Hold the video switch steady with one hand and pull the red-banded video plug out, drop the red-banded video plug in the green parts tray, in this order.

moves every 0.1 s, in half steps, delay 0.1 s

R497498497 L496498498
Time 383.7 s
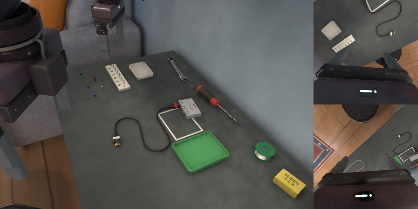C540 R471562307500600500518500598110e413455264 L478584411500600500481500402110e413492439

Le506508500
Le504518504
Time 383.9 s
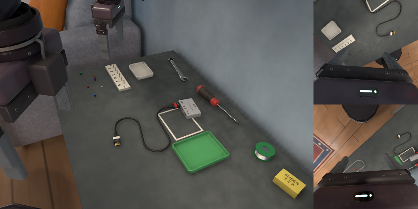C540 R471562307500600500518500598110e413455264 L478584411500600500481500402110e413493439

R497500500 Le503522506
R499500501501502499500 L498498504499498499500
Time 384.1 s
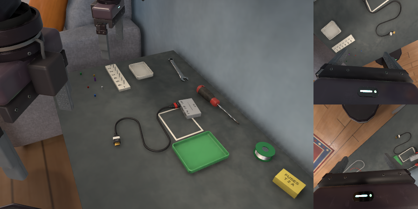C540 R471562307500600500518500598110e413455264 L478584411500600500482500402110e413496440

R500498506503506500500 L502496511494496497500
R504498513507510502500 L506494522489496497500
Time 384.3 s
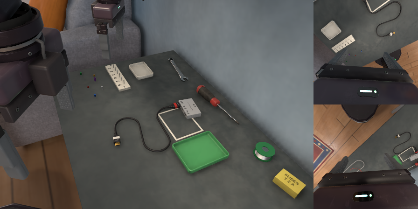C540 R472562309500600502521499598110e413456263 L479583413501600497483497401110e411499441

R507498523512518505500 L510494534478492496500e475532514
R510500532517524507500 L514498539471490494500e475548514
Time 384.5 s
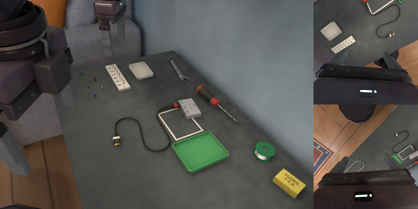C540 R472562311498600505527495596110e415457262 L480583416502599490486490402110e408503443

R512498535518526505500 L514506528468494494500
R512498535518528505500 L511516515468498494500
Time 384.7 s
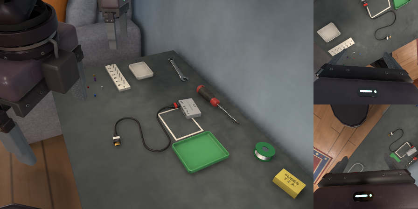C540 R474562315497599512537490592110e418460259 L482584419505597477488477403110e406508444

R514498533518530505500 L513522502468500494500
R514498533518530505500 L518528490466504493500
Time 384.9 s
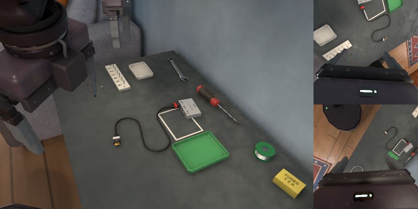C540 R476562319497598519548484587110e421462256 L484586420507593465487466407110e406509444

R515496538518528505500 L522536477466508493500e526600493
R515498538519528507500 L526540466468510491500e535604485
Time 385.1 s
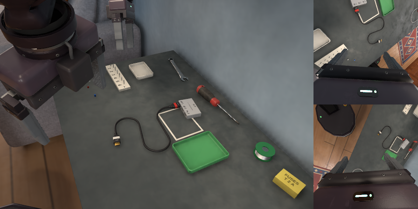C540 R478562323497596527557480579110e423465254 L487590418508588452484454413110e408519444

R515498538519530507500 L532538449469516490500e547580474
R515496535518530505500 L534538439474520489500e561558469
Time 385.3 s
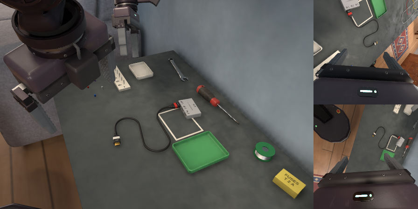C540 R480562328498594534567476571110e426469251 L491595413508581441477444420110e413528442

R515496535520528504500 L543532431477524486500e574540460
R514496536521528505500 L545532430481528485500e585526451
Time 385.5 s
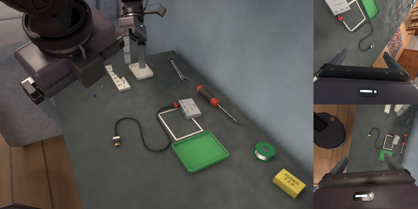C540 R482561332500591541575473561110e428472249 L496599406506574433467438429110e420532437

R515496535519530507500 L550526436490530482500e589508444
R517496536518530505500 L551518446498530480500e588496439
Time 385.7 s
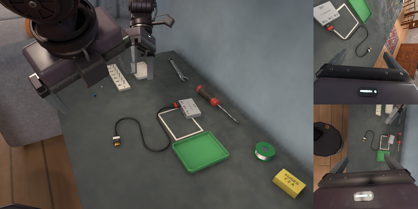C540 R485561337504587549583470546110e430475248 L503603397502570429452438438110e430533432

R517496536518530505500 L550508460505528479500e582486439
R514496536518530505500 L547500474511528479500e576476434
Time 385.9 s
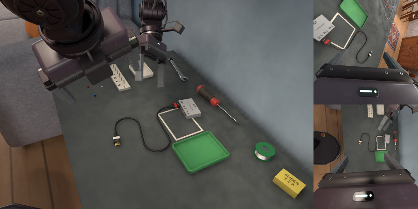C540 R487561341508584554589470534110e432479247 L509604393499572430440444443110e438532425

R515496535520528504500 L545490487514526479500e568468436
R515496535521528505500 L544484495517524480500e557462441
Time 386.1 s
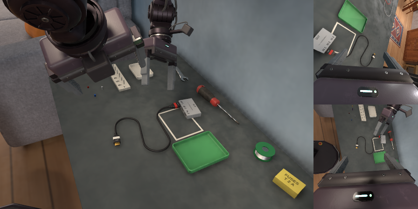C540 R489561344512581558592469525110e433482246 L514604392498574433433450446110e446528419

R515494535519530507500 L544478504521522478500e548462449
R518496535518530505500 L545472511521522478468e536458454
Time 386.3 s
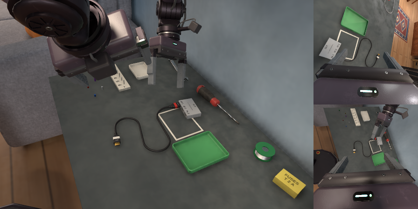C540 R491560348516577562595471512110e435485245 L519601393499579439424460449110e450524414

R518498535518530505500 L542466513521522478500e527458462
R517498533518530505500 L540460518524522479500e523460469
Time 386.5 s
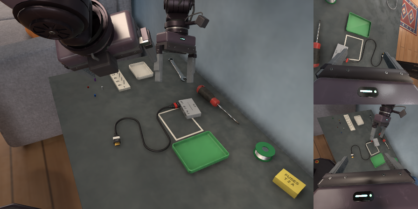C540 R494560354523572565596473495110e436488246 L526597395501585447415473454101e453518410

R517498533520528504500 L539454519525520480500e519460467
R517502533521528505460 L539450516522520480500e519466464
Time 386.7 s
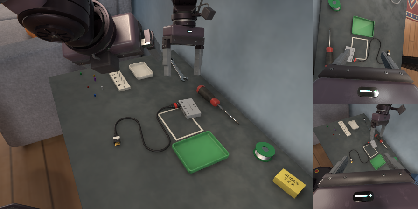C540 R496560358529567568595476483110e438492246 L531591398504589455410484459078e454513408

R518504532519530507460 L537448515521520481500e520472460
R518506532518530505460 L533452513521518484500
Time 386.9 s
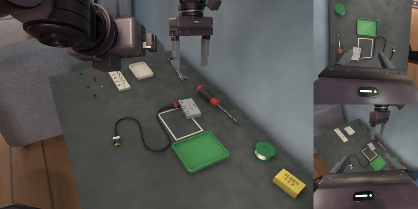C540 R498561360534564569594479473110e439496248 L535587399506591460407491464078e456510404

R518510532518530505500 L524462508515512487500
R518512532518530505460 L510476505510506491500
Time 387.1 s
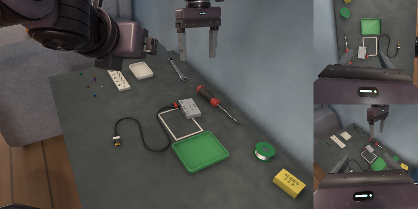C540 R500562364541560569591484461090e440500250 L539583400509593465405498469078e457507402

R517512533518530505460 L500488503
R517514531518530505467
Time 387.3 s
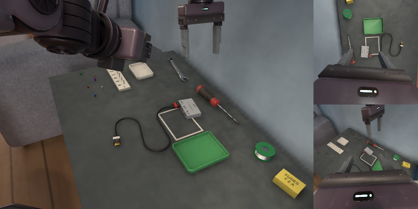C540 R503564368547557568586489450070e442504253 L540581401511594467405500470078e457506402

R517516528518528505500
R514514525517524504500
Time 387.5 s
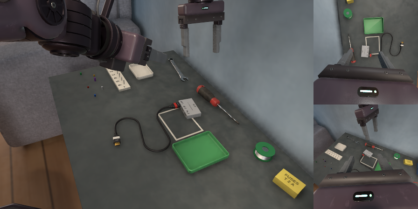C540 R505566372553553566580495440059e442508257 L540581401511594467405500470078e457506402

R509508516513518502500 L493498495
R505504509507512502500
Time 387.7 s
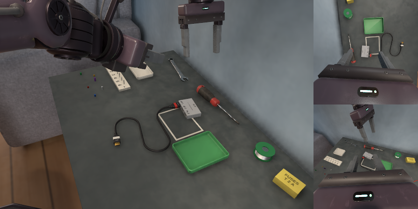C540 R507567374557550564575499434043e443511259 L540582401511594467405500470078e457506402

hold
hold
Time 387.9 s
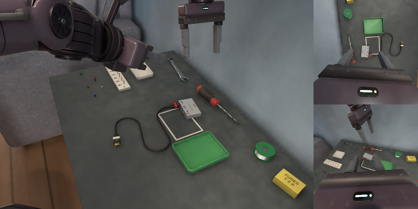C540 R507568375559550564574500432043e443512260 L540581401511594467405500470078e457506402

hold
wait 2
L489498497
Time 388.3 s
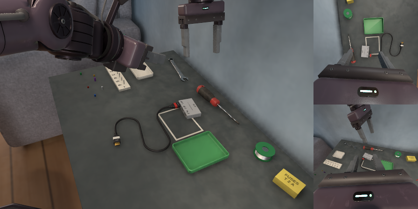C540 R507568374559550564574500432043e443512260 L540581401511594467405500470078e457506402

R494496497 L488498495
hold
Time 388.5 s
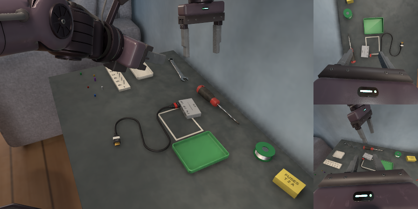C540 R507568374559550564574500432043e443512260 L539582401511594467405500470078e456506403

hold
L493498495
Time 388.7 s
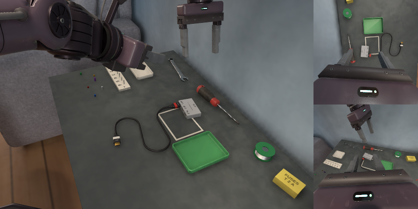C540 R507567374559550564574500432043e443512260 L539581401511594467405500470078e456506403

hold
R497500497
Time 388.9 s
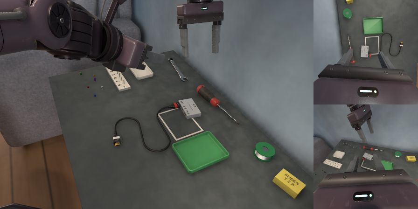C540 R507567374559550564574500432043e443512260 L539581401511594467405500470078e456506403

R496508498e500512506 L492506497e505516488
R496520498e500524506 L492518497e506528489
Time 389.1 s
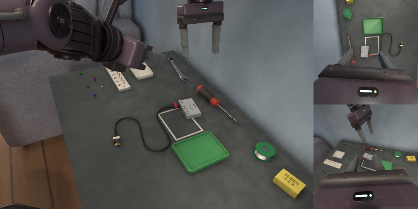C540 R507568374559550564574500432043e443512260 L539582401511594467405500470078e456507403

R499532499e500536506 L493532498e506538489
R499540499e500542506 L494542497e506544489
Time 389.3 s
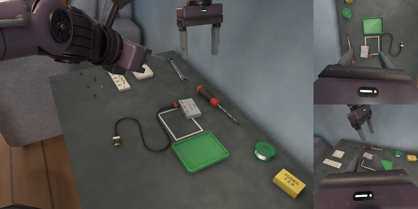C540 R507571374559550564574500432043e443516260 L539585401511594467405500470078e456510403

R497538500e500540506 L494540497e505542490
R497530497e500534506 L493532498e505538490
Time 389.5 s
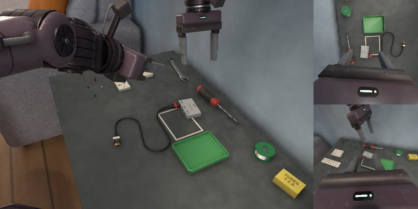C540 R507576374558550564574500432043e443520260 L539590401511594467405500470078e456514403

R497524497e500530503 L492524497e502534490
R497524497e501532504 L492526497e502536490
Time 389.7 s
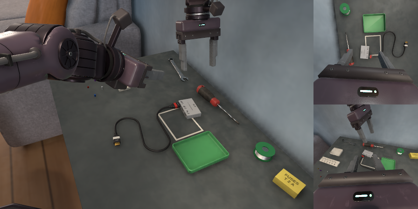C540 R507580374559550564574500432043e443523260 L539594401511594467405500470078e456518403

R496532498e500538506 L493532498e503540489
R497534500e500538506 L494534497e505542490
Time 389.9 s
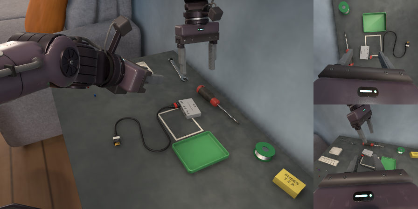C540 R507583374559550564574500432043e443527260 L539597401511594467405500470078e456521403

R499536499e500542506 L494536497e506544489
R499532499e500540503 L493534498e503542489
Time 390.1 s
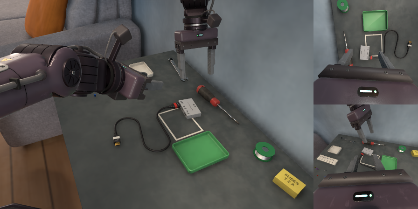C540 R507588374559550564574500432043e443532260 L539602401511594467405500470078e456526403

R497530497e500536503 L494530497e505538490
R496532498e500536503 L493532495e505540490
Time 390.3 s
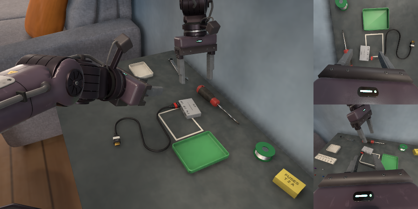C540 R507591374559550564574500432043e443535260 L539605401511594467405500470078e456529403

R497530497e501536504 L493530495e505538490
R499530499e501536504 L493530498e505538490
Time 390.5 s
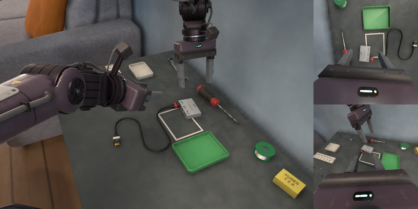C540 R507595374559550564574500432043e443539260 L539609400511594467405500470078e456533403

R499526499e500532506 L493526498e505536490
R496526498e501532504 L494528497e503536489
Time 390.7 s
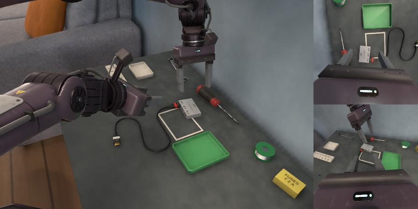C540 R507599374559550564574500432043e443543260 L539613401511594467405500470078e456537403

R496530498e500536503 L494530497e503538489
R499526499e500534503 L494526497e505536490
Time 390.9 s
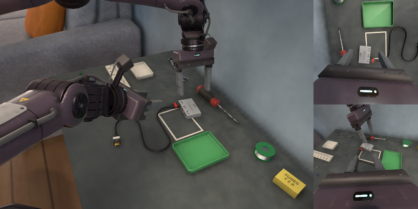C540 R507602374559550564574500432043e443546260 L539616401511594467405500470078e456540403

R499516499e500526503 L493514498e503530492
Le503518489
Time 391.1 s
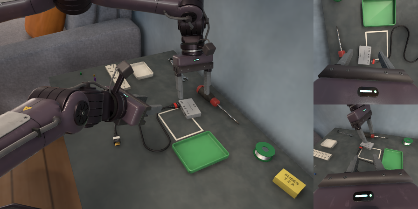C540 R507605374559550564574500432043e443549260 L539619401511594467405500470078e456543403

L493498498
hold
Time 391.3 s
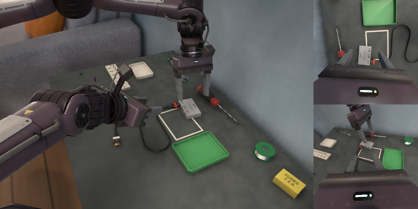C540 R507605374559550564574500432043e443549260 L539619401511594467405500470078e456543403

hold
hold
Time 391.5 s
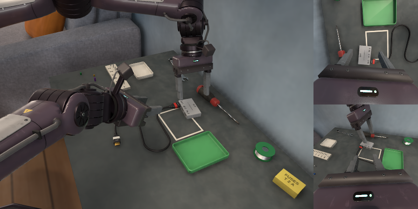C540 R507605374559550564574500432043e443549260 L539619401511594467405500470078e456543403

L495510494500502500500
L496520493
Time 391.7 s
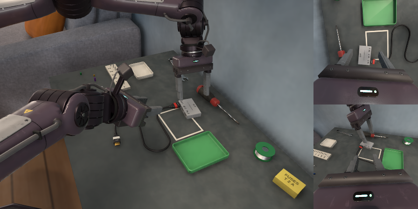C540 R507605374559550564574500432043e443549260 L539619401511594467405500470078e456544402

L496538490
L499550487
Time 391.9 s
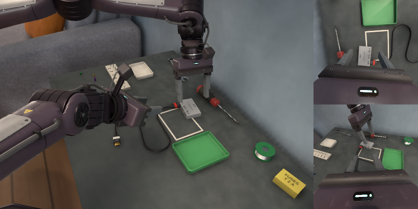C540 R507605374559550564574500432043e443549260 L539622400510594467404500471078e457546402

L498550489501500501500
L498540491501500501460
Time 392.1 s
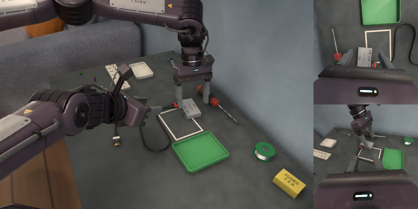C540 R507605374559550564574500432043e443549260 L539628399510594467404500471078e458550400

L496528493500500500460
L495518494500500497460
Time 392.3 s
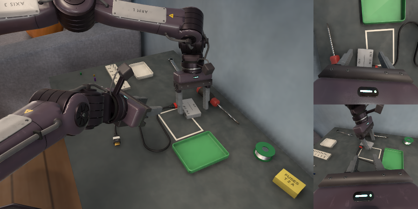C540 R507605374559550564574500432043e443549260 L540633398509594467404499471078e459552399

L494508497
L493500498500500500500
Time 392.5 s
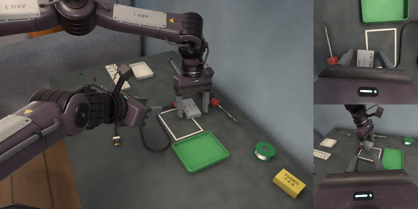C540 R507605374559550564574500432043e443549260 L540635398510594467404500471074e458553400

L494498497500500500460
L494498497500500500460
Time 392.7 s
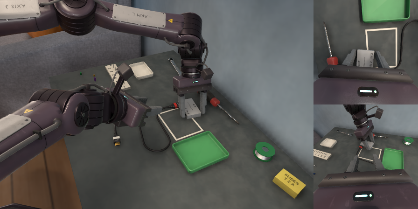C540 R507605374559550564574500432043e443549260 L540635398510594467404500471049e458553399

L493498498500500500490
L493498498500500500490
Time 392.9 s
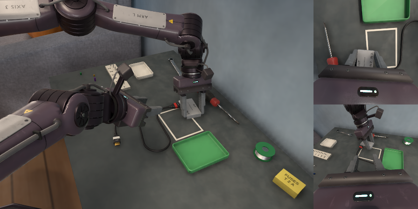C540 R507605374559550564574500432043e443549260 L540635398510594467404500471049e458553399

L493498498500500500490e503502497
hold
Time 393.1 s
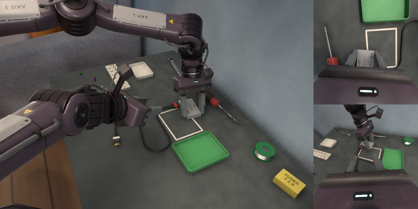C540 R507605374559550564574500432043e443549260 L540635398510594467404500471049e458553399

hold
L494498497
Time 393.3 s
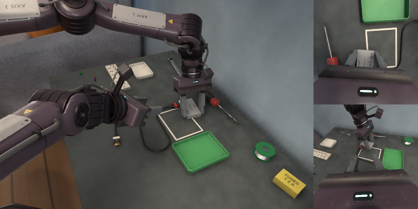C540 R507605374559550564574500432043e443549260 L540635398510594467404500471049e458552400

hold
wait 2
L494484497
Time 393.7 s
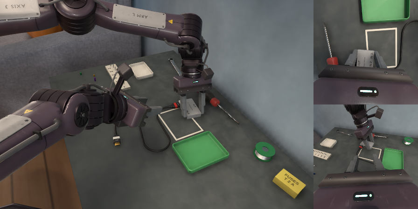C540 R507605374559550564574500432043e443549260 L540635398510594467404500471049e458552399

L493466495500498500500
L489448491500490500500
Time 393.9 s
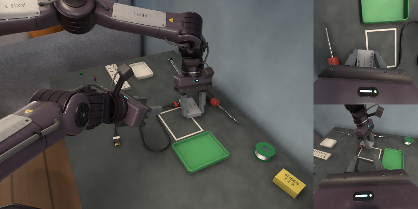C540 R507605374559550564574500432043e443549260 L540630398510594467405500469049e458550400

L484440482500484500500
L480458475500476500500
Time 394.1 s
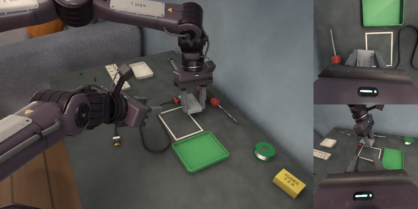C540 R507605374559550564574500432043e443549260 L539625396512594468406500465049e455546405

L476482468500468500500
R501506501 L476496462500464500500
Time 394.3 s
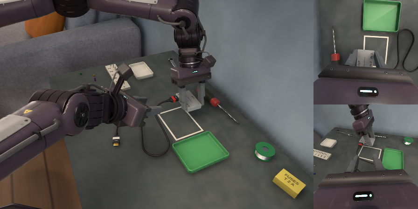C540 R507605374559550564574500432043e443549260 L536623392517594471413500450049e450546413

R504514504 L477500456500464500500
R510526508 L473504449500466500500
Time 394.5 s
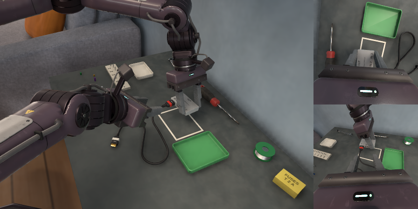C540 R507607375559550564574500432043e443550261 L535624388520594473419500441049e447547419

R512532511501500499500 L472502448500470500500
R508528509 L475502458499478501500e492502510
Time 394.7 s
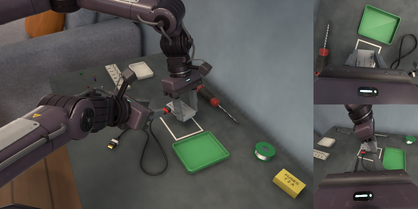C540 R509612377559550564574500432043e443553263 L531624381524594476428500430049e444548422

R504518504 L482502471499486501500
R501506501 L489498485500492500500
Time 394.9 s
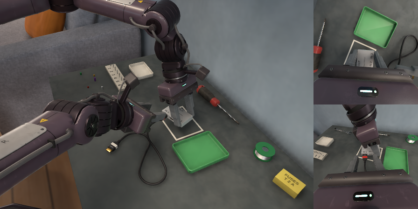C540 R510613377559550564574500432043e443554264 L530625379524594476431500428049e444548422

L495498494
L496498498
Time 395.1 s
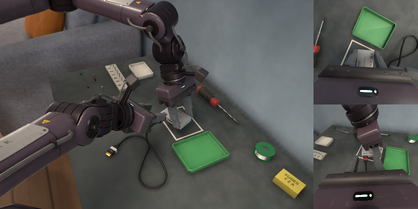C540 R510613377559550564574500432043e443554265 L529625379525594477432500427049e443548422

hold
hold
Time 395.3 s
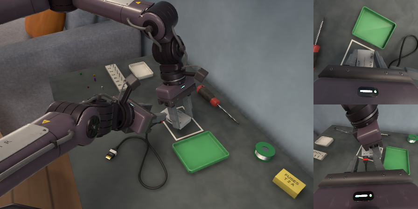C540 R510613377559550564574500432043e443554265 L529625379525594477432500427049e443548423

hold
hold
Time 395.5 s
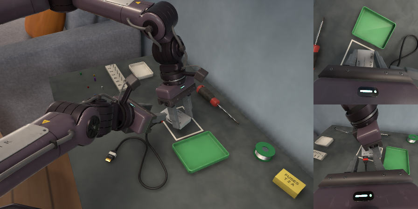C540 R510613377559550564574500432043e443554265 L529625379525594477432500427049e443548423

hold
hold
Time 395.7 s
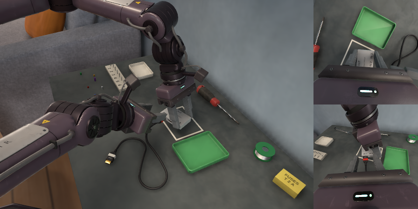C540 R510613377559550564574500432043e443554265 L529625379525594477432500427049e443548423

hold
hold
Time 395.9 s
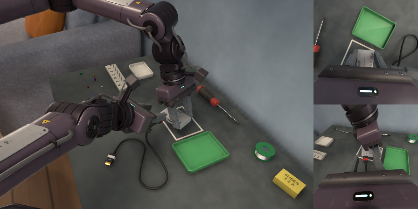C540 R510613377559550564574500432043e443554265 L529625379525594477432500427049e443548423

hold
hold
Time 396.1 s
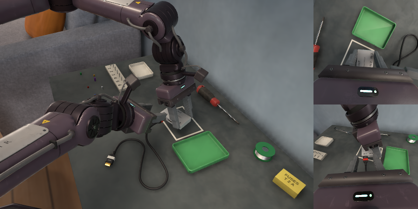C540 R510613377559550564574500432043e443554265 L529625379525594477432500427049e443548423

hold
hold
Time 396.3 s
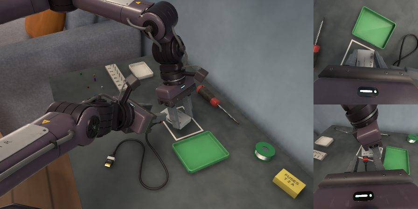C540 R510613377559550564574500432043e443554265 L529625379525594477432500427049e443548423

hold
hold
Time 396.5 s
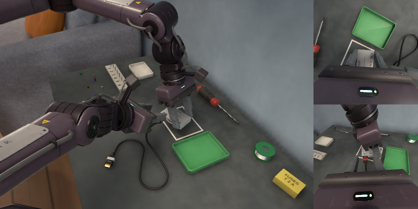C540 R510613377559550564574500432043e443554265 L529625379525594477432500427049e443548423

hold
hold
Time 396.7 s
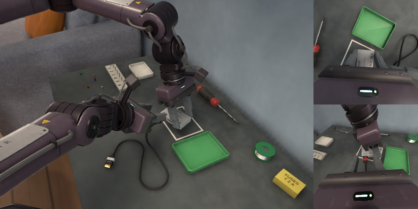C540 R510613377559550564574500432043e443554265 L529625379525594477432500427049e443548423

hold
hold
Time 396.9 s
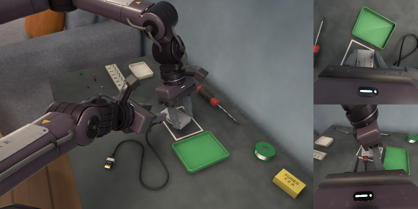C540 R510613377559550564574500432043e443554265 L529625379525594477432500427049e443548423

R500510503501502501500
R504522507
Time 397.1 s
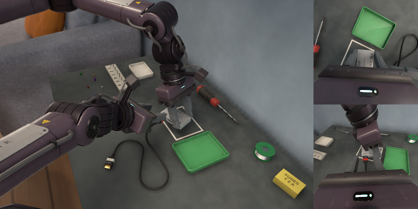C540 R510614378559550564573500432043e443555265 L529625379525594477432500427049e443548423

R508532512
R509538513500500500460
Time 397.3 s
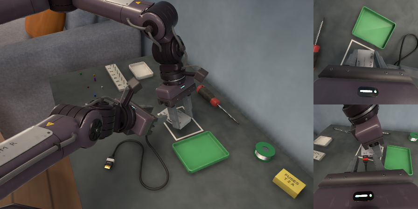C540 R511618379559550564573501432043e442558268 L529625379525594477432500427049e443548423

R508532509500500500460
R505520506500500500460
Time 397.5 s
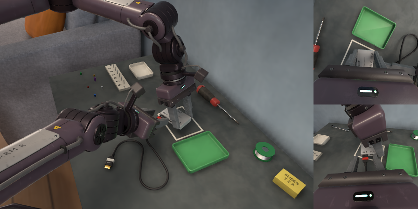C540 R513622381559550564573501432043e442561271 L529625379525594477432500427049e443548423

R501508501
R499500499500500500460
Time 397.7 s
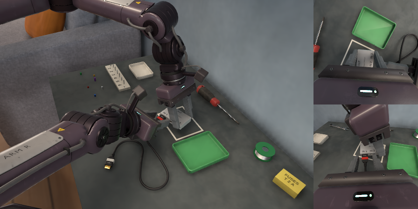C540 R513624381559550564573501432026e442561272 L529625379525594477432500427049e443548423

hold
hold
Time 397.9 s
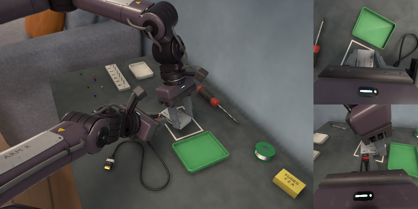C540 R513624381558550564573501432019e442561272 L530625379525594477432500427049e443548423

hold
hold
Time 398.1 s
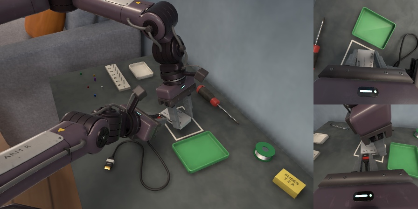C540 R513624381558550564573501432019e442561272 L530625379525594477432500427049e443548422

R497498494
R496496493 L497498500501502499500
R493496490 L499498501501504499500
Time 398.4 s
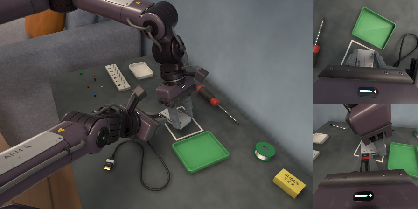C540 R513624381558550564573501432019e442561271 L529625378525594477432500427049e443548422

R491496490499502501500 L498498504503504497500
R489496488 L500498506504506496500
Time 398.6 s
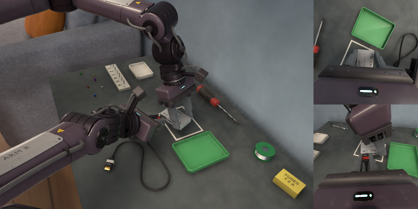C540 R513624380559550563573501432019e442561271 L529625378525594476431500427049e444548422

R488496487 L502498509
R487496485
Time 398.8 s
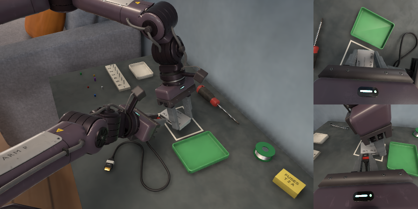C540 R512623380559551563573501432019e442561270 L529624378525594477430500428049e444548422

R485498484
R485496484 L499498501
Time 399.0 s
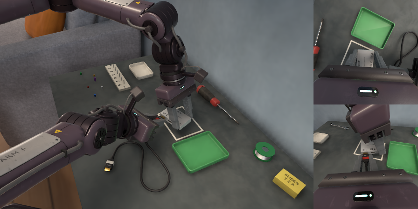C540 R511623379559551563573501431019e442560268 L530625379525594477430502429049e443548423

R486498488501500499500 L494496497499496501500
R492500491 L494496497499494501500
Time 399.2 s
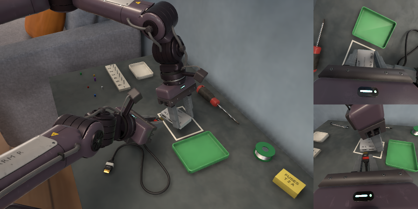C540 R510623377559551563573501431019e442560266 L530625379525594477430502429049e443548423

R493500495 L497498497499496501500
R494498497 L499498499499498501500
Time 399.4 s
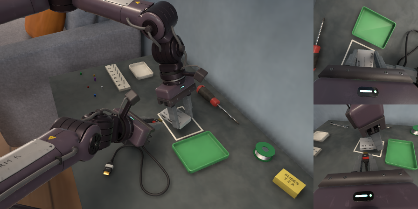C540 R509624376559550563573501431019e442560266 L529625379525594477431501427049e443548423

hold
hold
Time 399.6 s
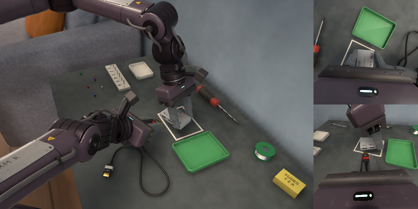C540 R509624376559550563573501431019e442560265 L529625379525594477432500427049e443548422

hold
hold
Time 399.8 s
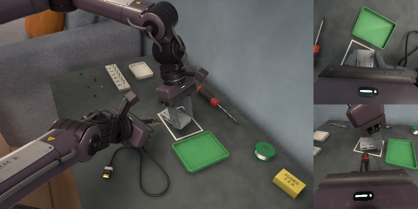C540 R509624376559550563573501431019e442560265 L529625379525594477432500427049e443548422

hold
L500496500
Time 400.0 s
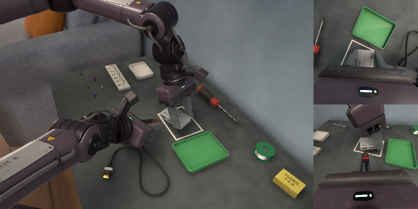C540 R509624376559550563573501431019e442560265 L529625379525594477432500427049e443548423

hold
L499496499
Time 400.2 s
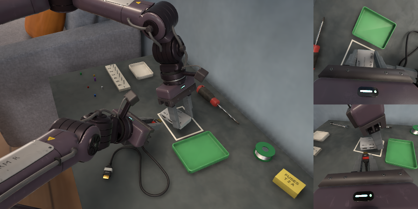C540 R509624376559550563573501431019e442560265 L530625379525594477432500427049e444548422

hold
hold
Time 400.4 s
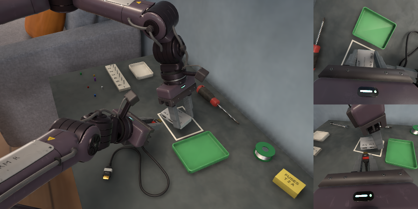C540 R509624376559550563573501431019e442560265 L530625379525594477432500427049e444548422

hold
hold
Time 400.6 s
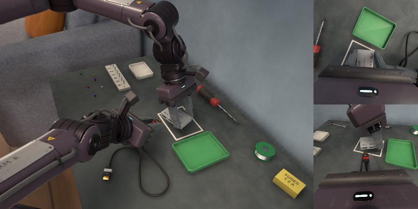C540 R509624376559550563573501431019e442560265 L530625379525594477432500427049e444548422

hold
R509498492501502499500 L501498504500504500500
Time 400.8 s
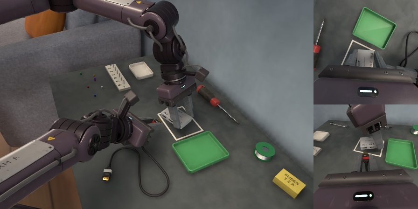C540 R509624376559550563573501431019e442560265 L530625379525594477432500427049e444548422

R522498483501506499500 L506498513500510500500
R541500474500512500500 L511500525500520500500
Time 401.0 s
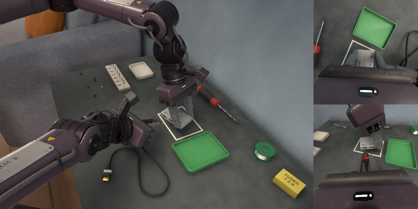C540 R511624375561550562571501430019e442561265 L531625381524594476429500429049e444548422

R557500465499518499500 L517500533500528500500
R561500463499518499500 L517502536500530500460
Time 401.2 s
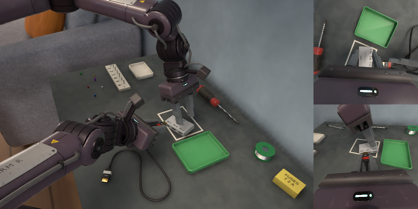C540 R516624372563550559568501426019e442561266 L532625383522594474424500435039e446548420

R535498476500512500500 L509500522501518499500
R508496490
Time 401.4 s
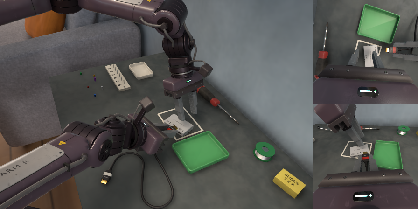C540 R523624368567550555563501422019e442562267 L535625387519594472417500444039e447548418

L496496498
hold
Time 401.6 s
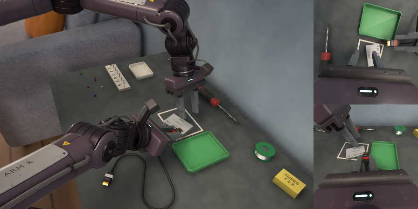C540 R523624368568550554562501422019e442562266 L534625387519594472417500444028e447547418

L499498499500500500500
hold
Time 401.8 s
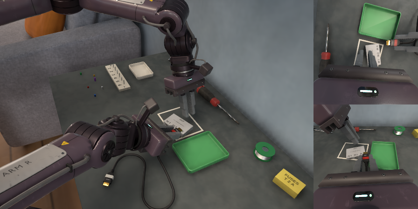C540 R523624368568550554562501422019e442562266 L534625387519594472417500444000e447547418

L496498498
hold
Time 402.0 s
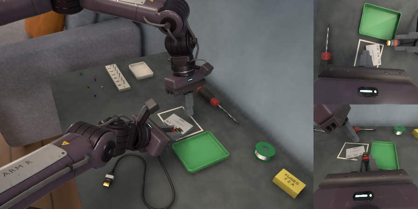C540 R523624368568550554562501422019e442562267 L535625387519594472417500444000e447547418

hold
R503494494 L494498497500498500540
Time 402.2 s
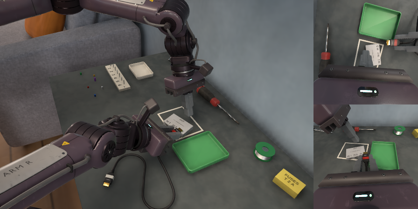C540 R523624368568550554562501422019e442562267 L534625387519594472417500444000e447547418

R515490489500502500500 L492498497500496500540
R532488479500506500500 L488500495500492500540
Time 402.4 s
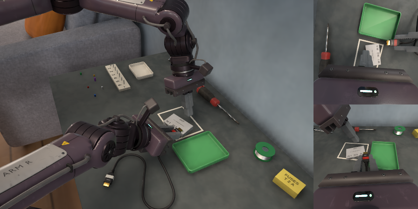C540 R524623368568550554562501422019e442562267 L534625387519594472418500443000e447548419

R545492473500506500500 L483500493500488500540
R551502470500506500500 L478500493500484500540
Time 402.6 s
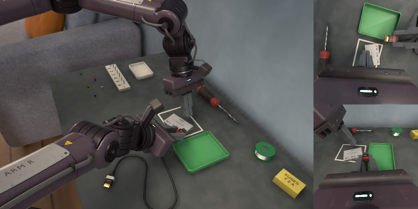C540 R529622365569550552560501420019e442562267 L533625387520594473420500440014e445548421

R548510470499508499500 L475500490500482500540
R537520475 L476502492500484500540
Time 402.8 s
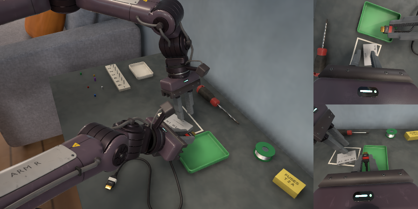C540 R536624361571550550557500418019e442563270 L530626386523594475425500434050e443549423

R522530483500504500500 L481500493499486499527
R509528492 L485500495500490500500
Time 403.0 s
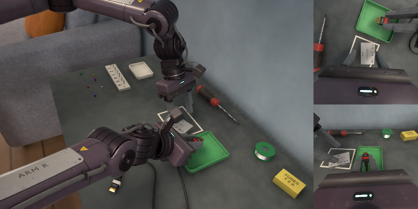C540 R539627359571550549556500417019e441566272 L528626385524594476429500430078e441549425

R502520496 L490498495500496500500
R499508496
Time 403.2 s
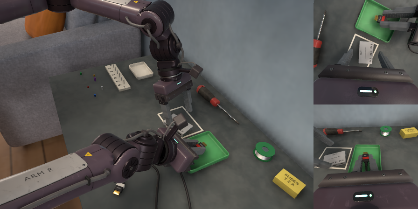C540 R540630359572550548556500417019e440568273 L527626385525594476430500428077e440550426

hold
hold
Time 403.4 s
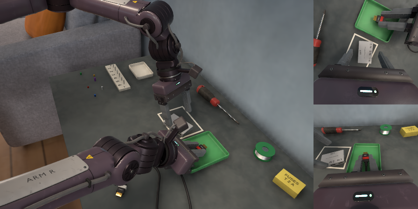C540 R540630359572550548556500417019e440568273 L527626385525594476430500428077e440550426

R496498498
hold
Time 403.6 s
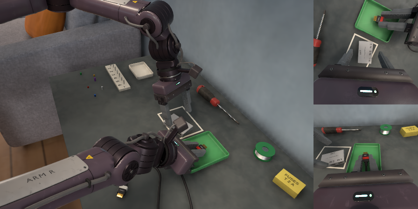C540 R540630359572550548556500417019e440568273 L527626385525594476430500428077e440550426

hold
hold
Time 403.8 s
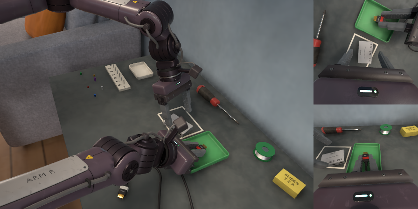C540 R540630359572550548556500417019e440568273 L527626385525594476430500428077e440550426

hold
hold
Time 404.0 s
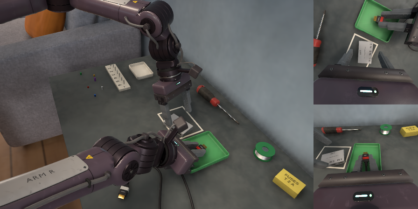C540 R540630359572550548556500417019e440568273 L527626385525594476430500428077e440550426

hold
hold
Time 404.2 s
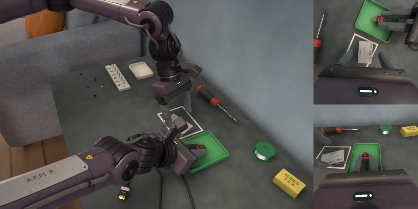C540 R540630359572550548556500417019e440568273 L527626385525594476430500428077e440550426

hold
hold
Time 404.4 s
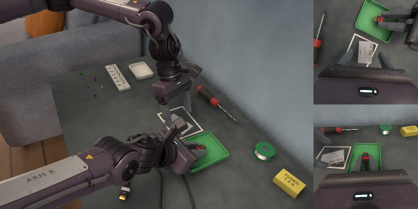C540 R540630359572550548556500417019e440568273 L527626385525594476430500428077e440550426

hold
hold
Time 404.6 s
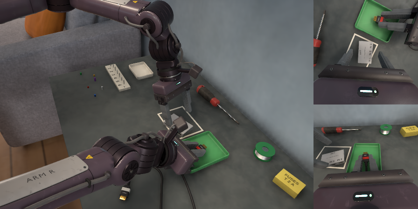C540 R540630359572550548556500417019e440568273 L527626385525594476430500428077e440550426

hold
R496498498501500499521 L496500498
L497506497500498500500
R497498497 L500516497
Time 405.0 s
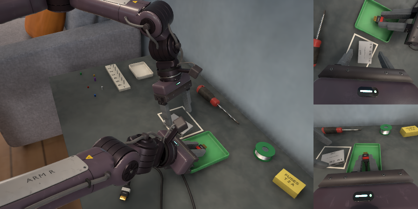C540 R540631359572550549556501417019e440568273 L527627385525594476430500428077e440550426

L502526496
R496496498 L500530494500500500460
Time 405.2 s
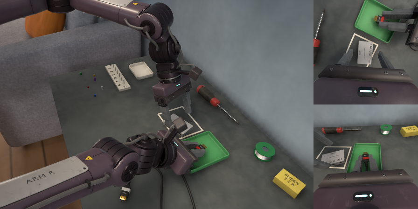C540 R540631359572550549556500417039e440568273 L527630384525594476431500428077e441551425

R490484495 L499524496500500500460
R485468486 L497516497500500500460
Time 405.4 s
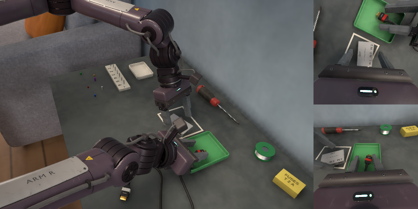C540 R539630359572550549556500417040e441567272 L528633384525594476431500428077e441552425

R475448472 L499506496
R464430460
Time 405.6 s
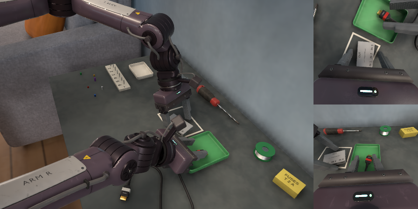C540 R537626357572550549556500417040e442563265 L528634384524594476431499428075e442552425

R460426450 L499498499501500499460
R463432450 L497498500501500499460
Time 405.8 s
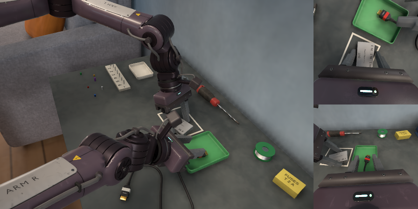C540 R533618352572550549556500417040e443557255 L528634384525594476431500428049e442553425

R472450460 L497498500500500500490
R483468475 L497498500500500500490
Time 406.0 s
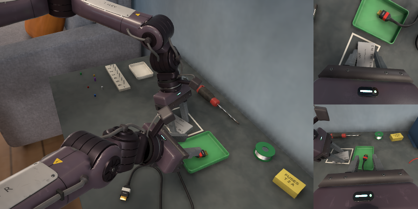C540 R530611347572549549556500417040e442553249 L528634384525594477431500428049e442553425

R491484487 L497498500500500500490
hold
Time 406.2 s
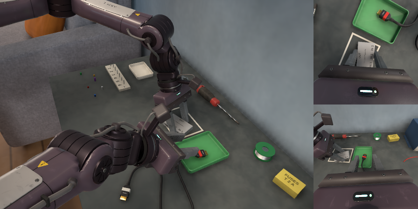C540 R528609345572550549556500417040e442552247 L528634384525594476431500428049e442553425

hold
hold
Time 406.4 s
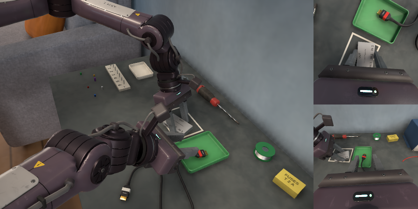C540 R528608345572550549556500417040e442552247 L528635384525594476431500428049e442553425

R497498500
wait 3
L500486503500502500500
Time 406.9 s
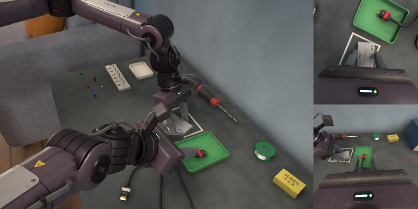C540 R528608345572550549556500417040e442552247 L528635384525594476431500428049e442553425

L504474510500508500500
L510468520500518500500
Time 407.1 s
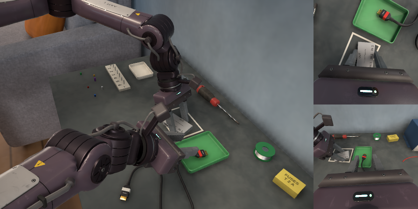C540 R528609345572550549556500417040e442552247 L528633385524594476430500429049e442552425

L515470532500526500500
L518480541500530500500
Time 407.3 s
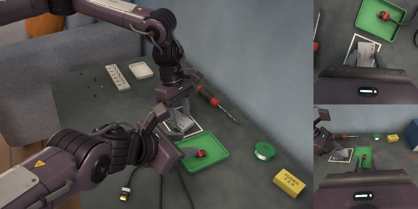C540 R528608345572550549556500417040e442552247 L530629389521594473422499437049e443550423

L519492542501532499500
L520498544501532499500
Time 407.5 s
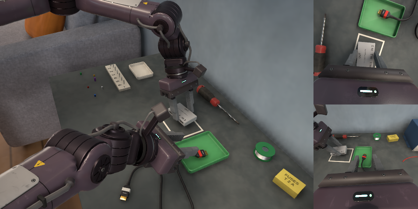C540 R528608345572550549556500417040e442552247 L532628393519594471417499445049e446549419

L519502542500532500500
L515510538500528500500e554510414
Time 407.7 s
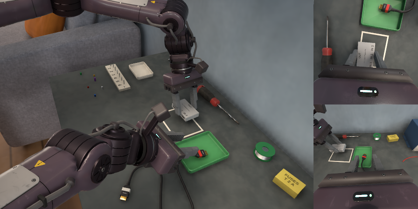C540 R528608345572550549556500417040e442552247 L535629398515594469410499456049e451549412

L513518532501524499500e548524410
L509520519503514497500
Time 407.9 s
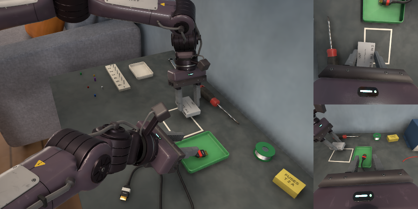C540 R528609345572550549556500417040e442552247 L537631403510594467405499467049e456551403

L503518506501506499500
L493512501
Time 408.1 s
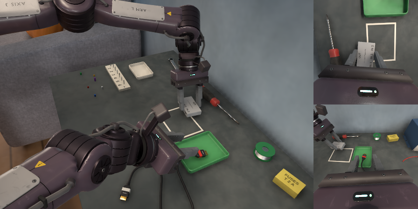C540 R528609345572550549556501417040e442552247 L539633403510594467405500470049e458553400

L493502498
hold
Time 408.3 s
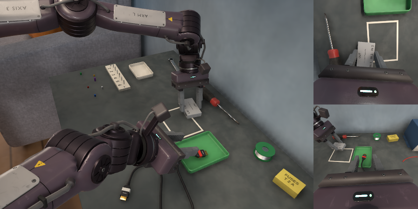C540 R528608345572550549556500417040e442552247 L538634404510594467405500470049e458554400

hold
hold
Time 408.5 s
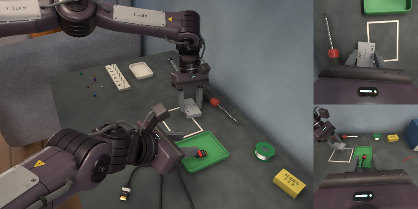C540 R528608345572550549556500417040e442552247 L538634404510594467405500470049e458554400

hold
L490498498
L489498497
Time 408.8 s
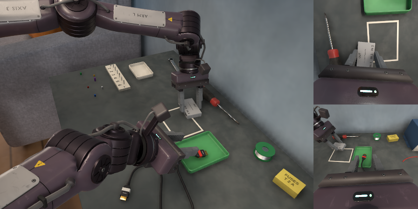C540 R528608345572550549556500417040e442552247 L538634404510594467405500470049e458554400

hold
hold
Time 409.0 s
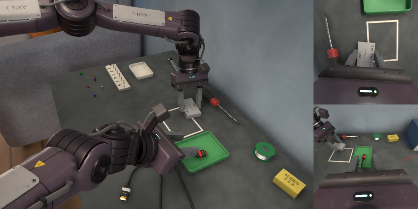C540 R528608345572550549556500417040e442552247 L538634404510594467405500470049e458554401

hold
L493498498500500500528
hold
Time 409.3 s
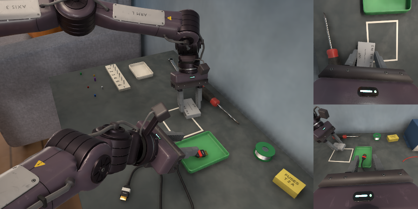C540 R528608345572550549556500417040e442552247 L538634404510594467405500470049e458554401

hold
hold
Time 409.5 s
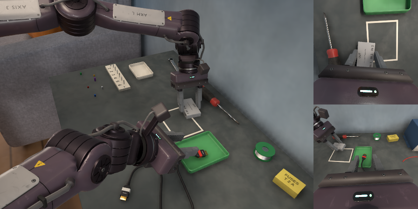C540 R528609345572550549556500417040e442552247 L538635404510594467405500470065e458554401

hold
hold
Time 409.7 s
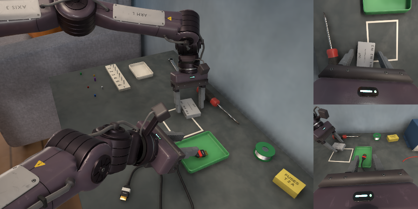C540 R528609345572550549556500417040e442552247 L538635404510594467405499470077e458554401

L493490498
L492476500
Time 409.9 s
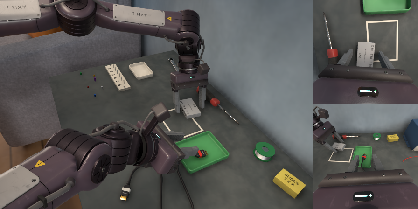C540 R528609345572550549556500417040e442552247 L538634404510594467405499470077e458553401

L491452505
L490424509
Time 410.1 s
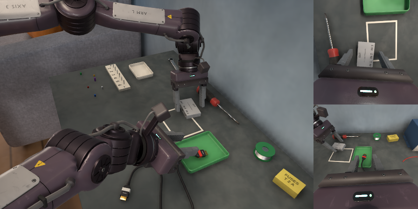C540 R528609345572550549556500417040e442552247 L538631404510594467405499470077e457551401

L488408511
L488406511
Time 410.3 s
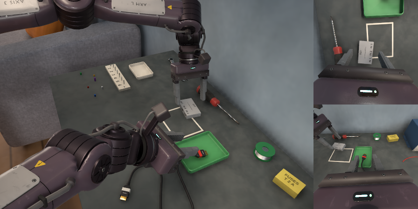C540 R528608345572550549556500417040e442552247 L537622406510594467405500470077e457545402

L488420508
L490446504
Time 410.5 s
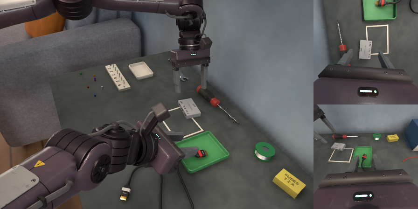C540 R528608345572550549556500417040e442552247 L537612407510594467405500470077e456541401

L492470500
hold
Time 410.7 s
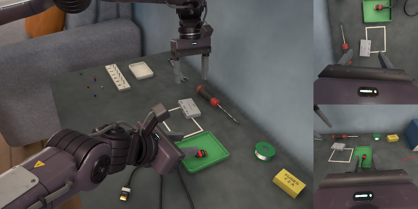C540 R528608345572550549556500417040e442552247 L536607408510594467405500470077e456539400

hold
hold
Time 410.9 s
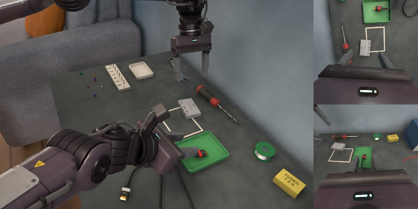C540 R528609345572550549556500417040e442552247 L536606408510594467405500470077e456539400

L494498497
hold
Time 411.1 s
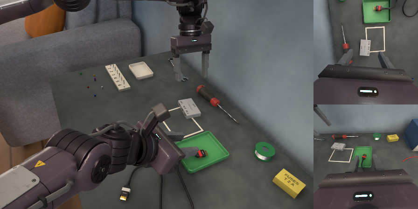C540 R528609345572550549556500417040e442552247 L536606408510594467405499470077e456539400

hold
hold
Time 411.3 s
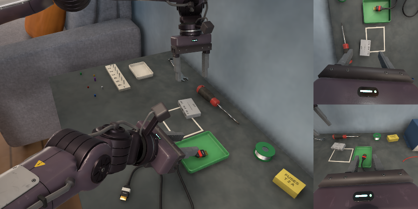C540 R528608345572550549556500417040e442552247 L537606408510594467405499470077e456539400

hold
hold
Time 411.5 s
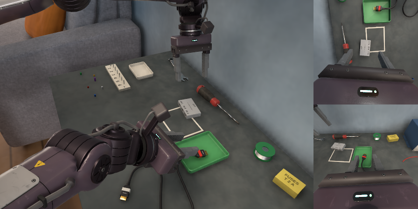C540 R528608345572550549556500417040e442552247 L537606408510594467405499470077e456539400

hold
hold
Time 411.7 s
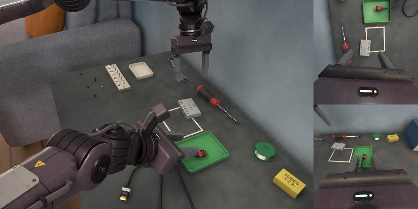C540 R528608345572550549556500417040e442552247 L537606408510594467405499470077e456539400

hold
hold
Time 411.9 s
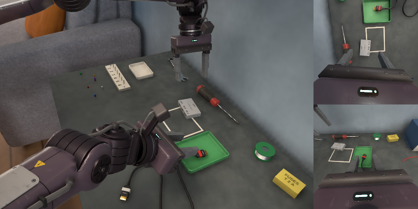C540 R528608345572550549556500417040e442552247 L537606408510594467405499470077e456539400

done
